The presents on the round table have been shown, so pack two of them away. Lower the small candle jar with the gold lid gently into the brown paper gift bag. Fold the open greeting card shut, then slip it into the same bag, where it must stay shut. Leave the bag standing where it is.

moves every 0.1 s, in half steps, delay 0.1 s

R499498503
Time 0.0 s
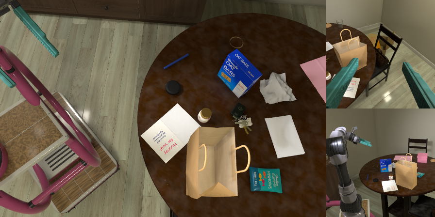C569 R448593305563548439432497427080e339560275

R501500502
R504502503501500502500
R512508505503500505500
R521514509503500510500
R530522513504500512500
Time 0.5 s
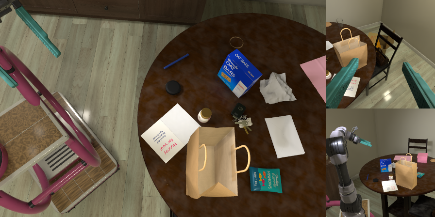C569 R449594305562550440432496427080e340560276

R538528516506500515500
R544536519508500519500
R553542522510500519500
R561548524511500521500
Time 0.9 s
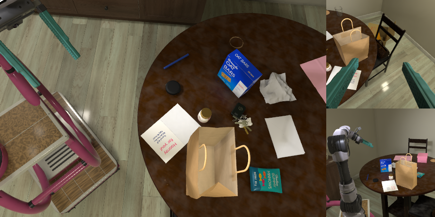C569 R455599307557557441432492427080e349559281

R566554526512500523500
R572562529513500525500
R578568531515498524500
R582574531517498523500e589524543
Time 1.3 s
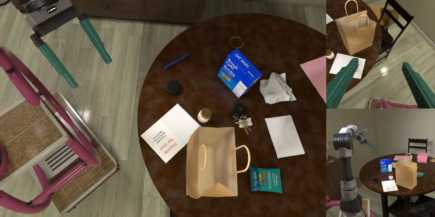C569 R470612313545572447434487426080e365561288

R585578532519498522500e591530547
R589582534518498520500e595538546
R592586528518498517500e598544543
R592590528518498517500e599552540
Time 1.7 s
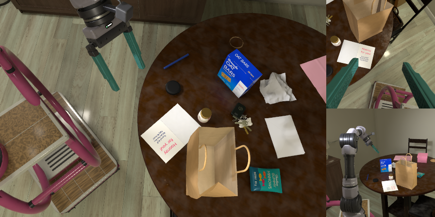C569 R488628320532584457437485424080e385567297

R592592528519496515500e598558538
R593596525517496511500e594564536
R592596523516496509500e590570533
R589598522517496507500e587574531
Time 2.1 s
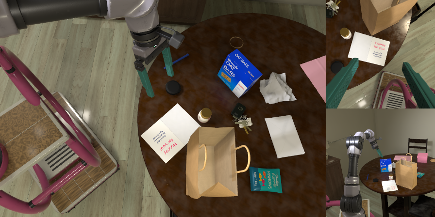C569 R508648325523592468440488421080e406579306

R586598520516494505500e580576527
R580596518514494501500e574578524
R576594514512494501500e568580520
R568590513512492501500e561580517
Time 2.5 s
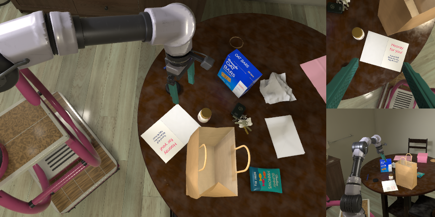C569 R525666329519596478442493419080e423596312

R563586512511492499500e554576512
R555578514510492497500e546572509
R548574513507492496500e539568509
R540566510507494496500e533562507
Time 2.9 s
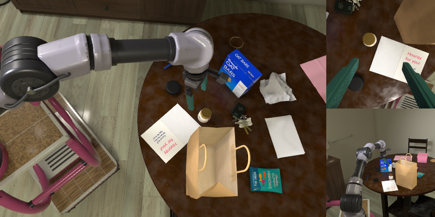C569 R539686332519597486447498415080e435613315

R534560509505494497500e528556505
R527550508505494497500e522550504
R523542508505494497500e517540502
R516530505e513530502
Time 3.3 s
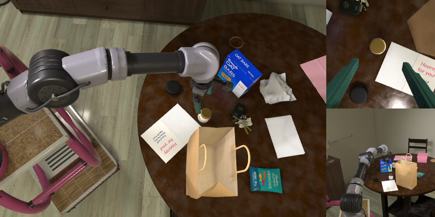C569 R548701335521597492451503413080e441626317

R509522504502498499500
R504510503502498499500
R500504500
hold
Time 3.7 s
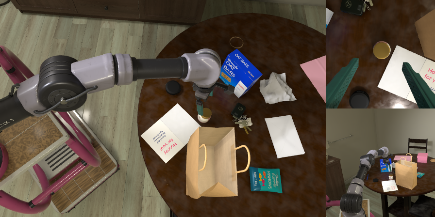C569 R551707336522597494453505412080e444631317

hold
hold
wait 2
R496494500
R494492501
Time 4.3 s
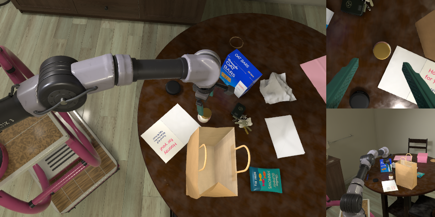C569 R551707336522597494453505412080e444631317

hold
hold
hold
R501514497
R506534494
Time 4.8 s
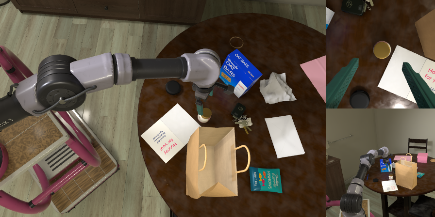C569 R551706336522597494453505412080e443630317

R511556492
R513566491
R514568492
R511560494
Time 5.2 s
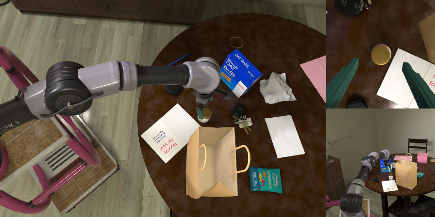C569 R553717334522597494453505412080e446637316

R509544495
R505530497500500500460
R502514499500500500460
R497504499500500500460
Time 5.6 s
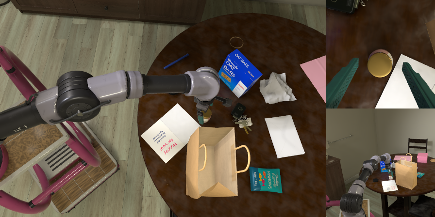C569 R556728333521597494453505412080e449646315

hold
hold
R498496501499500498460
R498496501499500498490
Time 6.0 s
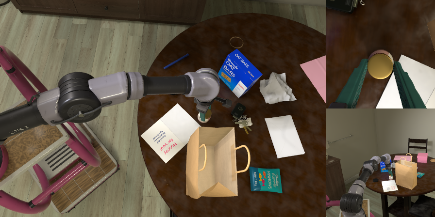C569 R556729333521598494453505412044e449647315

R498496501500500500490
R497496499500500500490
hold
R497494499
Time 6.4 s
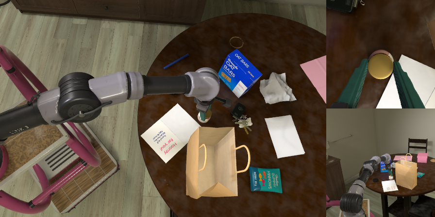C569 R556729333521597494453505412044e449647315

R497478499501500497500
R497458499503502496500
R496424500504506495500
R494398497505514493500
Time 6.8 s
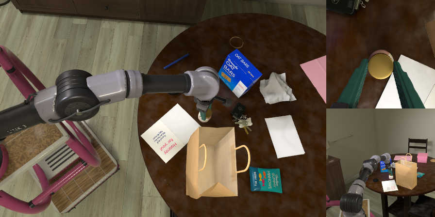C569 R556725333523597495453506412044e448643315

R491378496507524492500e469420510
R490370494510534490500
R490368494512538489500
R489366492511540487500
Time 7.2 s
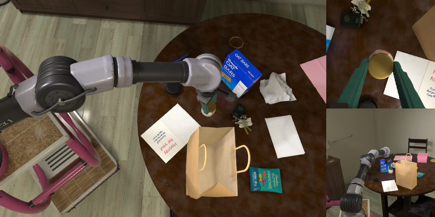C569 R555706332527596496443512419044e443627316

R488368491509540488500
R488368491509540488500
R488374482510540490500
R487376471510542490500
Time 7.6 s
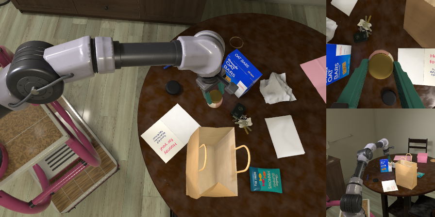C569 R553676331535594494422525443044e436614316

R486390449510542493500
R485410429508542498500e494480480
R485440404506540503500
R485470392504536507500
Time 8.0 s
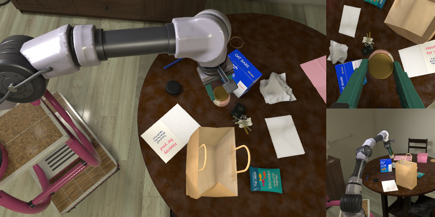C569 R551655323537592491411532467044e432607313

R485490383503532510500
R484500386501528511500
R490516396501522511500
R496528412498516510500
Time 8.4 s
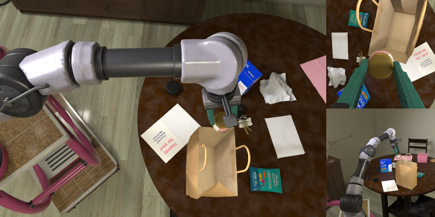C569 R548650300529595485404528492044e435606304

R499532435498508508500
R500524462498502505500
R499512482
hold
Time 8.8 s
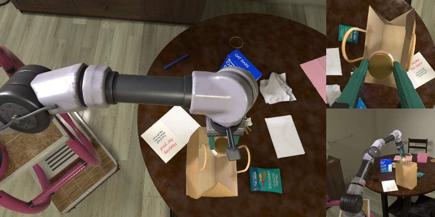C569 R548656283520596482402521501044e439610297

hold
hold
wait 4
R497516504501502502500
R499538503500502504500
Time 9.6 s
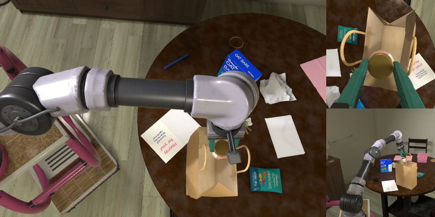C569 R548657282520596482402521501044e439610297

R501564502500502509500
R502578499499502512500
R502594499500502513500
R501598502499502512500e530560505
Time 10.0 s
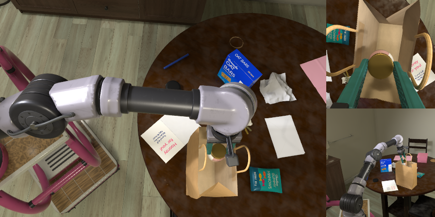C569 R549672282513597482401513503044e443617297

R498600501499502512500e524556507
R496600502498502510500e522554507
R496600500500502509500e519552501
R496596502500500509500
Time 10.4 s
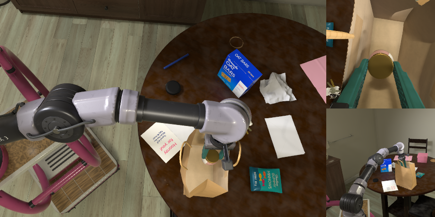C569 R549694282504598481400505504044e449629297

R496592500501500506500
R496586500500502504500
R496576500
R497570499
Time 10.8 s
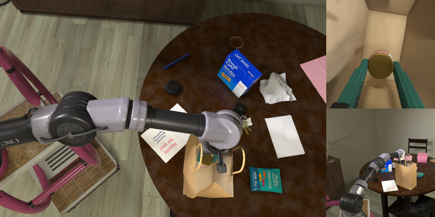C569 R549714283499598481400500505044e452639297

R496552502500500500500
R496538500
R498526501
R497522499
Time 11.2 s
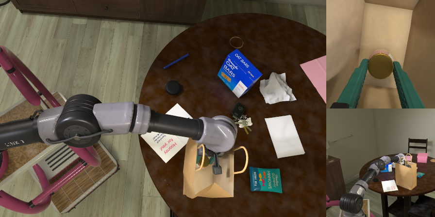C569 R549725283499598481400500505044e454645298

R497512499
hold
hold
hold
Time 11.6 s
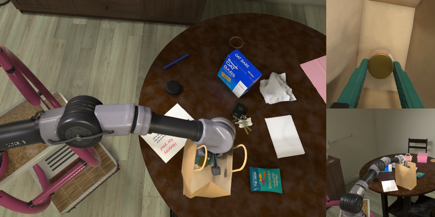C569 R549728283499598481400500505044e454647298

hold
hold
hold
hold
R497496499500500500512
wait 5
R498486501
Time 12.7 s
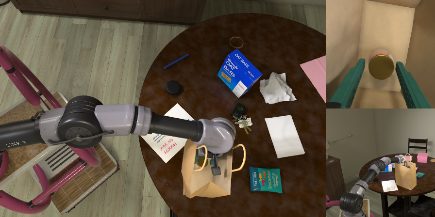C569 R549728282499598481400500505056e454647297

R498468501
R498440501
R498412501
R499390503500498496500
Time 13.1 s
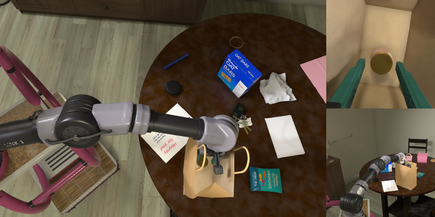C569 R549720283499598481400500505056e454644297

R499376507501498493500e480440509
R500372516502498490500
R503372523500498487500
R503370528500498484500
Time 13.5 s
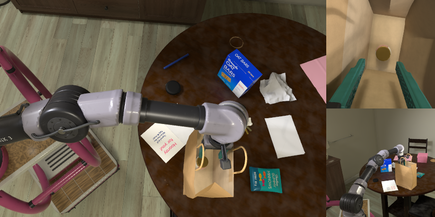C569 R550695285505598482400506504056e450632298

R501372531500498484500
R488378533502496483500
R467392545504492482500
R441420555506490481500e400374551
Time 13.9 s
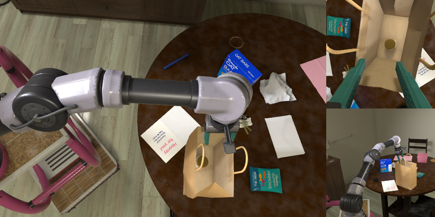C569 R549670292518597483402518501056e443618301

R416460559508488485500e383374552
R398492564509486486500
R391508563509486488500
R397530562510486485488
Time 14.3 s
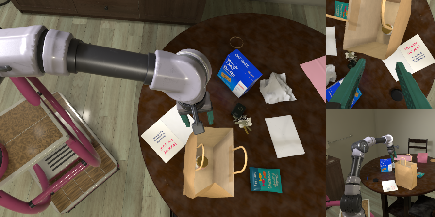C569 R535663302529595490404528495056e420592310

R415562553511486483500
R441592538509486484473e454468495
R470610521508488482500e494494494
R490620510508490482479
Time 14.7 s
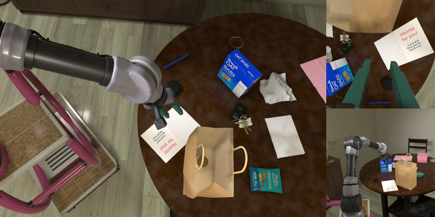C569 R517678314541591502410541487028e402579310

R499624503507490483500
R503624501507490483492
R503624501505492484500
R502614499505494488495
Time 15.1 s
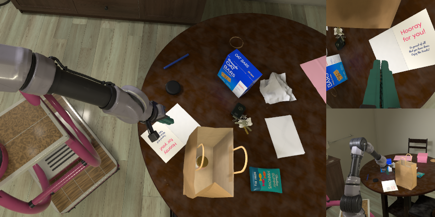C569 R517704315552585509417553483001e411582304

R499606503504496491500
R500588500
R499564503
R500536500
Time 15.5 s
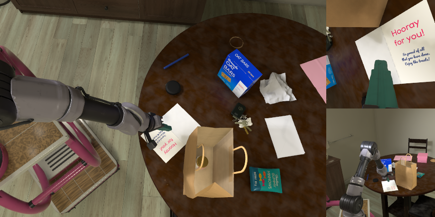C569 R517725315556582512420557483000e426592292

R498514501
hold
hold
hold
R498510501
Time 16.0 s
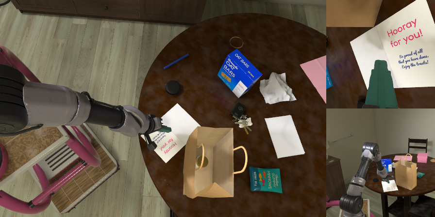C569 R517728315556582512420557483000e429596291

R499524503
R499536503e526528486
R499538503e527530483
R500534500e521526489
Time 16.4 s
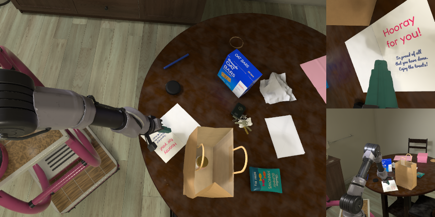C569 R517733316556582512420557483000e432599290

R499524503e516518496
R498516501e512514496
R497512499e509510495
R497506499e505506497
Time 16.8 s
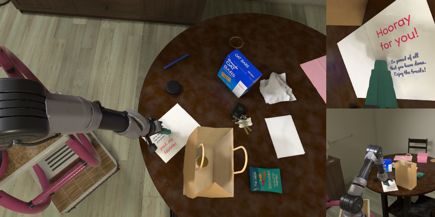C569 R517739316556582512420557483000e436603288

Re502504499
hold
hold
R486502499
R473502496
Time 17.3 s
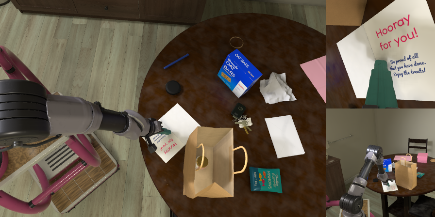C569 R517740316556582512420558483000e436604287

R458502493
R452502492
R448502492
R450502491
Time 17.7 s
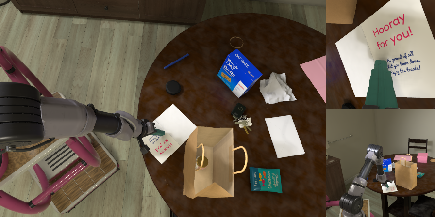C569 R510739314557581512420558483000e435601285

R454502491
R460502494
R476502497
hold
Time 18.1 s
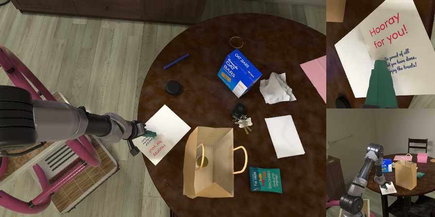C569 R501739313557582512420558483000e433599282

R497502499
R497502499
R496500497500498500500
R491488496503496496500
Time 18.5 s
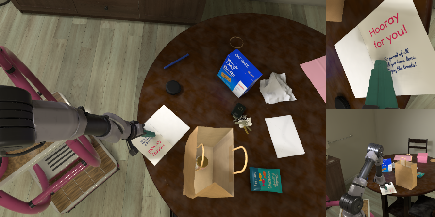C569 R501739313556582512420558483000e433599282

R485474492504494491510
R475464488509490484506
R469464485512486475510
R462478480515484469500
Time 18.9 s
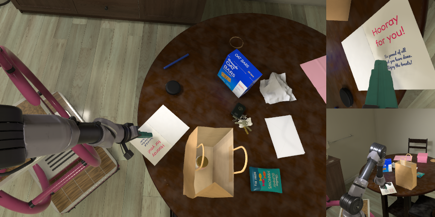C569 R497735310562576519426565481000e431597274

R456490481519480463518e519558367
R449498477523476458500e523588349
R446496475526474455524
R444496476526474452500
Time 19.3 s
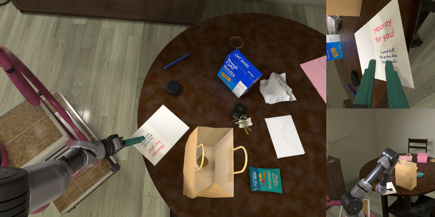C569 R488733306575554538449584482026e434606248

R445496477525474453506
R452504483524476455500
R464514488522476461503
R481526494518480465500
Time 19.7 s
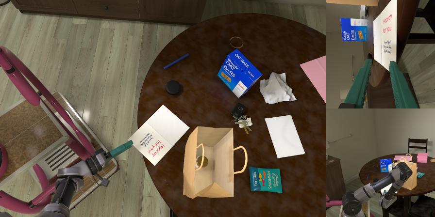C569 R478733302579525556477597489032e435631222

R494532501514484472500
R500526504510490481500
R501518502507492487500
hold
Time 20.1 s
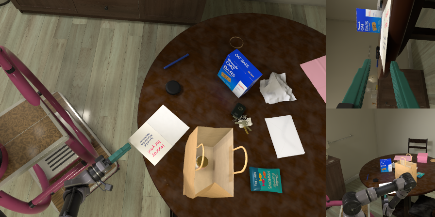C569 R476739301575502566498600499035e435651214

hold
R498498501
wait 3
R499498503
R500500504
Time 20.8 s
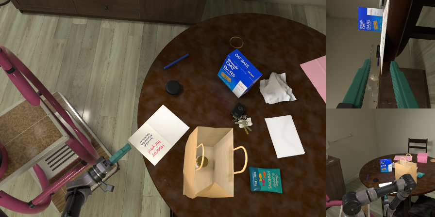C569 R476740301574500567500600500035e436654213

hold
hold
hold
R511498512
R521498523
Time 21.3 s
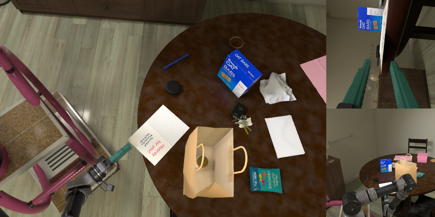C569 R477740301574500567500600500035e436654213

R527498529
R524498523500500500465
R513498516
hold
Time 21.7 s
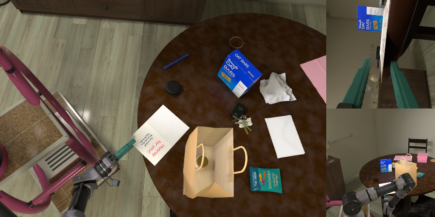C569 R482740306574500567500600500035e438655217

hold
hold
hold
R500496500
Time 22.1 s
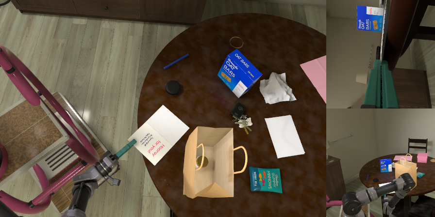C569 R482740307574500567500600500000e439655217

R501492502495500503500
R499486503489500508500
R497474504482500517500
R496466505476498522500
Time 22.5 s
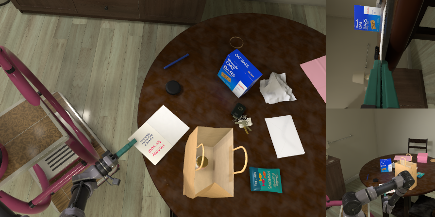C569 R482738307574507567496600495000e439650219

R496458509469496528500
R496454514463494533500
R494452519460492535500
R493454522458492536500
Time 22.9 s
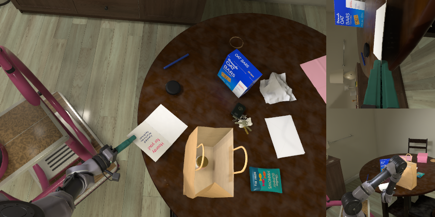C569 R482730309567537565476593472000e436619233

R494460526457490534500
R492462532455490535500
R493468533454488534500
R491472534454488534500
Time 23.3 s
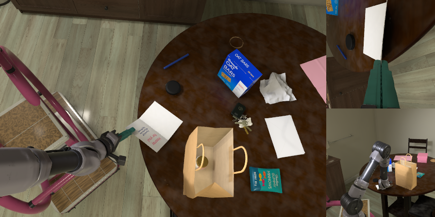C569 R481723313552566555460575447000e421589258

R493478533455490531500
R497478533455490526500e504512466
R499480537455490526500e526524489
R494484544454490529500
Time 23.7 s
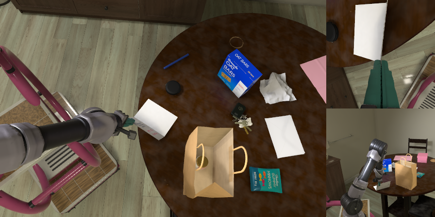C569 R480717321529591530452541422000e416584260

R493490547453490530500
R493494547450490529500
R497500545451492526500
R500508543452494526500
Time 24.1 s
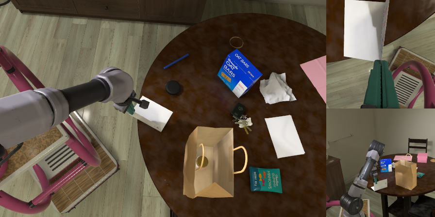C569 R479715331509600498454502411000e424590271

R503516535459498522500
R503516528466498516500
R502512517474500511500
R500508513481500508528
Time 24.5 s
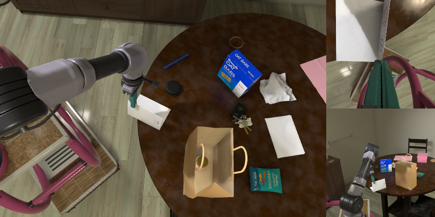C569 R480718337496596474457475413000e433600292

hold
hold
hold
hold
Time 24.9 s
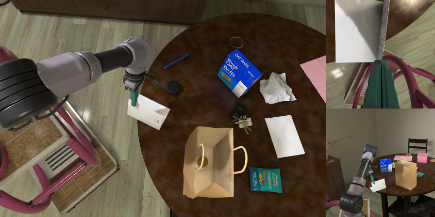C569 R481719339493594466458466416000e435604298

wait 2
R498498501
hold
R498484505
R499466512498498501500
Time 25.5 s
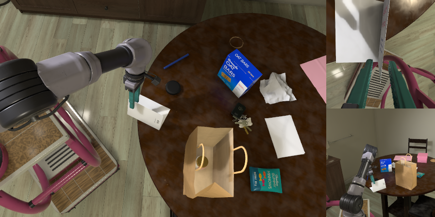C569 R481719339493594466458466416028e435604298

R495460516492492498500
R489468513484486495504
R477484512475474491500
R472500508468466490508
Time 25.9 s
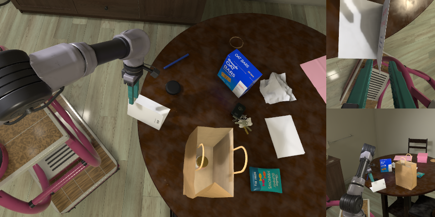C569 R480713342496592461462462416028e432602302

R465506507459460488500
R465506507457458487511
R463506511457456487500
R464506510454456486508
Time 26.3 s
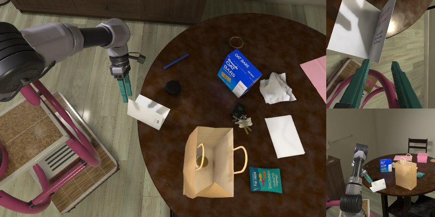C569 R474713343516578439481442421039e425601318

R474514503454456486500
R484524495456454485509
R492532486457456487500
R494536485457456487509e478552573
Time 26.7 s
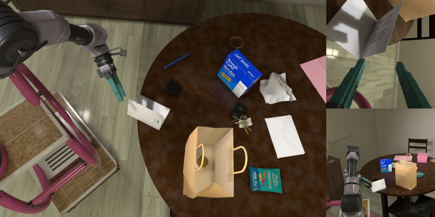C569 R469717344545553428497420440056e417606335

R498538483457456487500
R499538485457456487508
R498536488457458487500
R496536488459460488505
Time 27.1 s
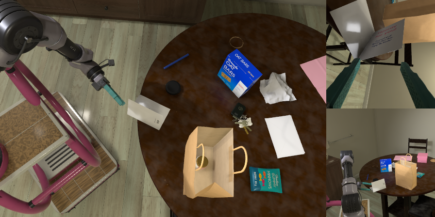C569 R469725340570526434504405468073e412618351

R495530491467464488500
R496524493473470492500
R497518495481480494500
R497512495486488496500
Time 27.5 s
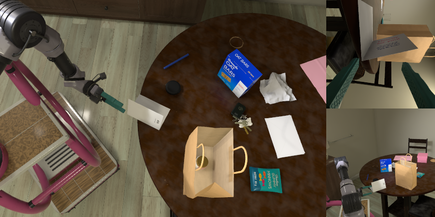C569 R468732339587505451502400494078e405632364

R496504497492494498500
hold
hold
hold
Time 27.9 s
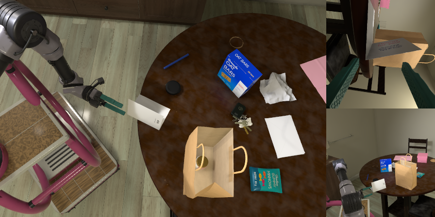C569 R468733338590500456500400500078e403637367

hold
R499500498
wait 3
R512498493e515498490
R528498489
R540502490500502500500
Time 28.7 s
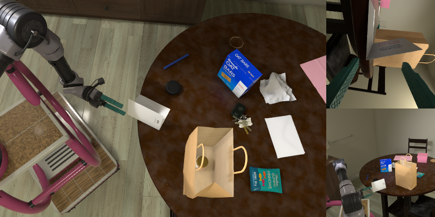C569 R469734337590500456500400500078e404637366

R541508496
R532518505502502499500
R520526516
R511526521500500500500
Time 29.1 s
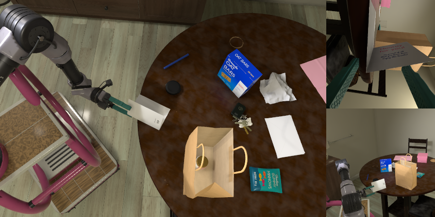C569 R477735336589500455500400500078e409639364

R507520517500500500460
R503510510500500500460
R500502504500500500460
R498498501
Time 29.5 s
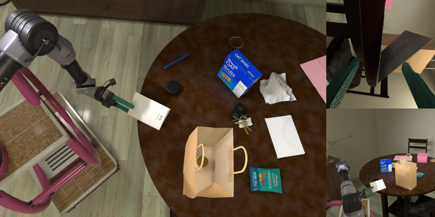C569 R479740340589500454500400500078e409644366

R497498499500500500460
R497498499500500500462
hold
hold
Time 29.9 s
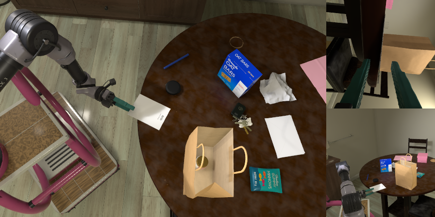C569 R479741340589500454500400500038e409644366

hold
hold
R499494498
R497478499
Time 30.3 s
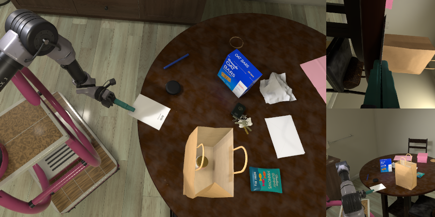C569 R479740340589500454500400500000e409644366

R496458502
R496430502508504498500e496432480
R500412500516508496500e500410466
R507410496529516491500e507406453
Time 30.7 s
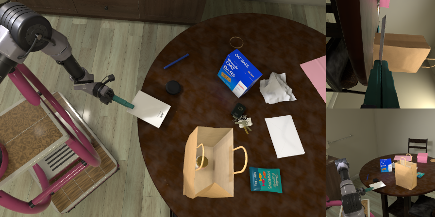C569 R479730340588501452499400496000e408636364

R513416495541522487500
R519418492547526486500
R518418495549526485500
R516420496549526485500
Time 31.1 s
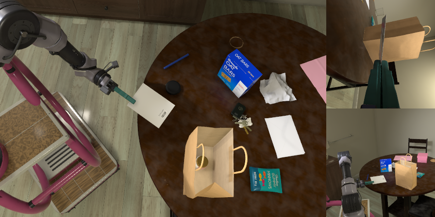C569 R482715339581508442490404473000e410617353

R516420496549526485500
R518420495549526485500
R519420497549526485500e500436428
R517420498549526485500e498440428
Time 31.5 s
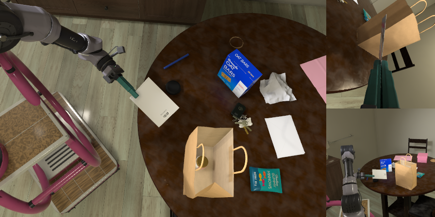C569 R486696339570525433470424442000e410602339

R517422498549528485500
R517422498550528487500
R518420499550526487500
R516418500549526485500
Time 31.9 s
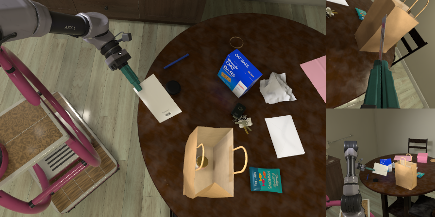C569 R490680338560543432451453427000e409590325

R517420502549526485500
R518422499549526485500
R520420496549526485500
R522420486549526485500
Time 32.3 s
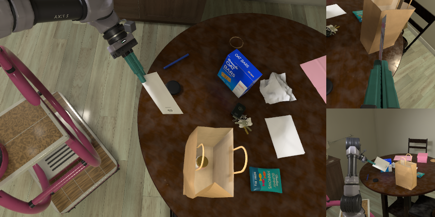C569 R494664338553560440433485427000e405581313

R523420472550526487500
R525420453550526487500
R526420438549526485500
R529420423549526485500
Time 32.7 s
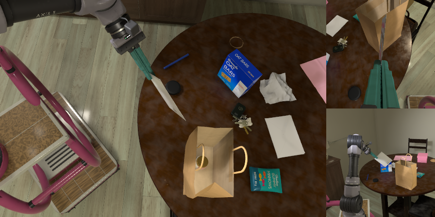C569 R499649333549573452422513439000e399574300

R531420413549526485500
R530420409549526485500
R530418409549524485500
R532416408551524484500
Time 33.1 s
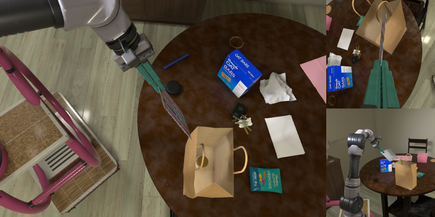C569 R506631313551582473415542468000e390568286

R536422410550526487500
R549442417544524492500
R564470429537520501500
R577512454523512513500
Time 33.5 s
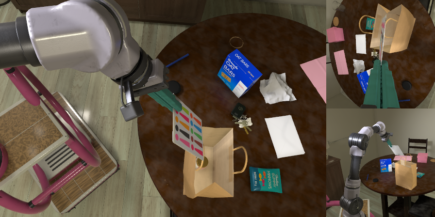C569 R516617295554584491416554500000e386566277

R585546477511506521500
R584562491503502523500
R572558495502500521500
R554544498501500515500
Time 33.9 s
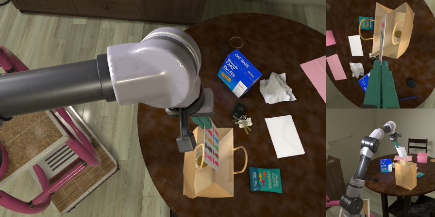C569 R531625289542591496410542508000e409578273

R536530499500500509500
R514512501500500504500
R503502501
hold
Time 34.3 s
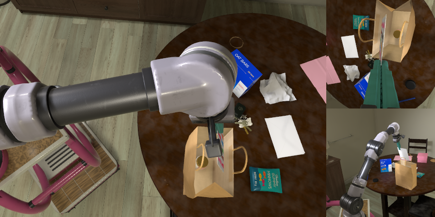C569 R540632289534594497406534508000e424589275

hold
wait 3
R496494502
hold
hold
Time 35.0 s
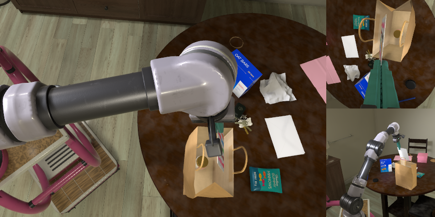C569 R540632289534594497406534508000e424589275

R497498499
hold
R500508500
R505524502499500503500
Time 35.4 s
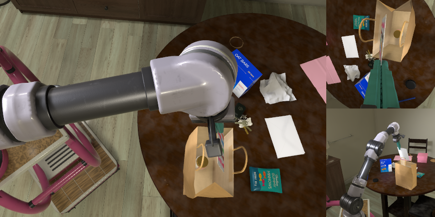C569 R540632289534594497406534508000e424589275

R513548500499500507500
R521572500501498511500
R524588498501498511500
R526596497501500511500
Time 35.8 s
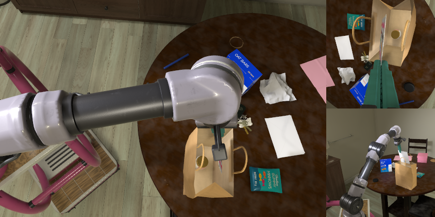C569 R543644289529596498405529507000e429594275

R524602498501500511500
R521604498500500509500
R520602499499500507500
R520602499501500506500
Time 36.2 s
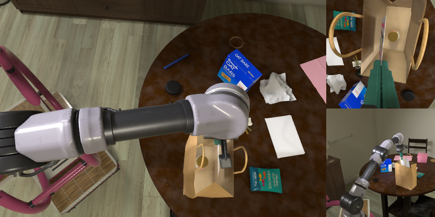C569 R549666288522598498403522508000e438605275

R518602499501500506500
R515596499500500504500
R510592502500500504500
R504588500
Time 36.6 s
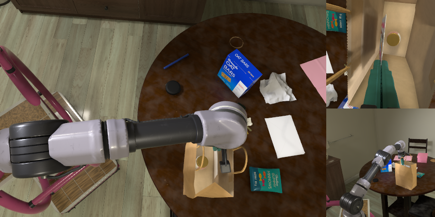C569 R553687288517599499402517508000e445617275

R501574502
R498556501500500500500
R498542501
R497530499
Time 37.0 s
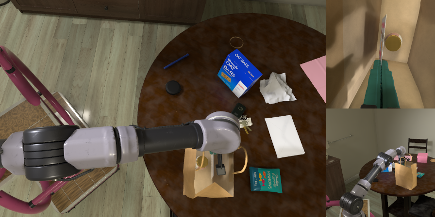C569 R553703288516599499402516508000e448623274

R497518499
hold
R498498501
hold
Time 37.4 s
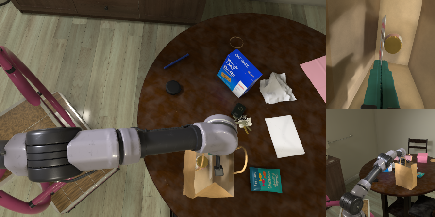C569 R553706288516599499402516508000e449625274

hold
R497498499500500500522
hold
hold
R496496502
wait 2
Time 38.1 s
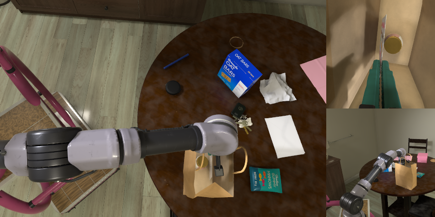C569 R553706288516599499402516508018e449625274

R496486500
R494466501
R491438500
R488412502
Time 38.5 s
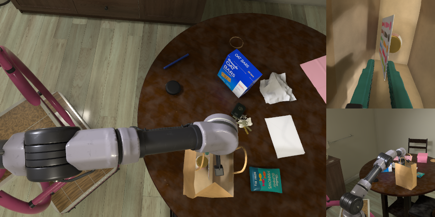C569 R553704288516599499402516508022e448623274

R488390502498500496500e477456499
R489376501499500494500
R488368499499500489512
R483366502499500482500
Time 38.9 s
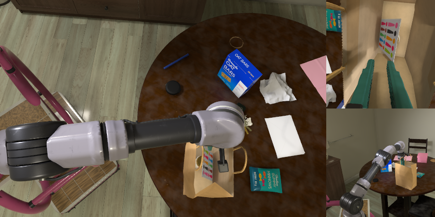C569 R551686288518598498402518507022e444615274

R474366503498500476533
R469368501497500470500
R466374505498500467533
R466384505497500470500
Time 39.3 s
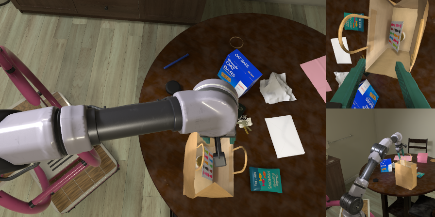C569 R547656288534594497406534507055e430595272

R471406502497500474507
R480434501499500482500
R489460501499500489500
hold
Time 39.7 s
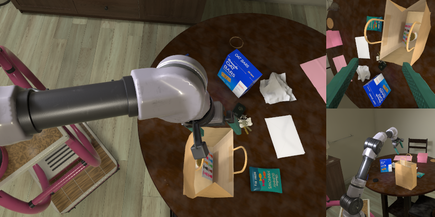C569 R542636289551586496414551507080e414581271

R496496502
hold
hold
hold
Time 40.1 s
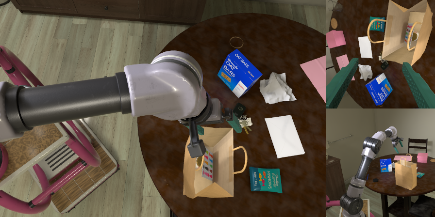C569 R541634289553585496415553506080e413580271

hold
hold
hold
hold
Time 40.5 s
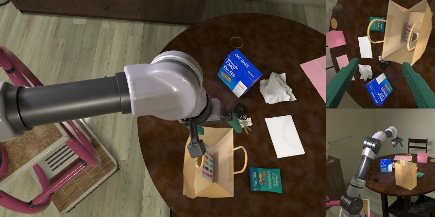C569 R541634289553585496415553506080e413580271

hold
hold
hold
hold
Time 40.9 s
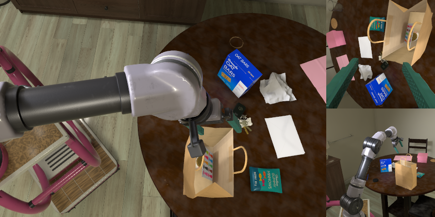C569 R541634289553585496415553506080e413580271

done
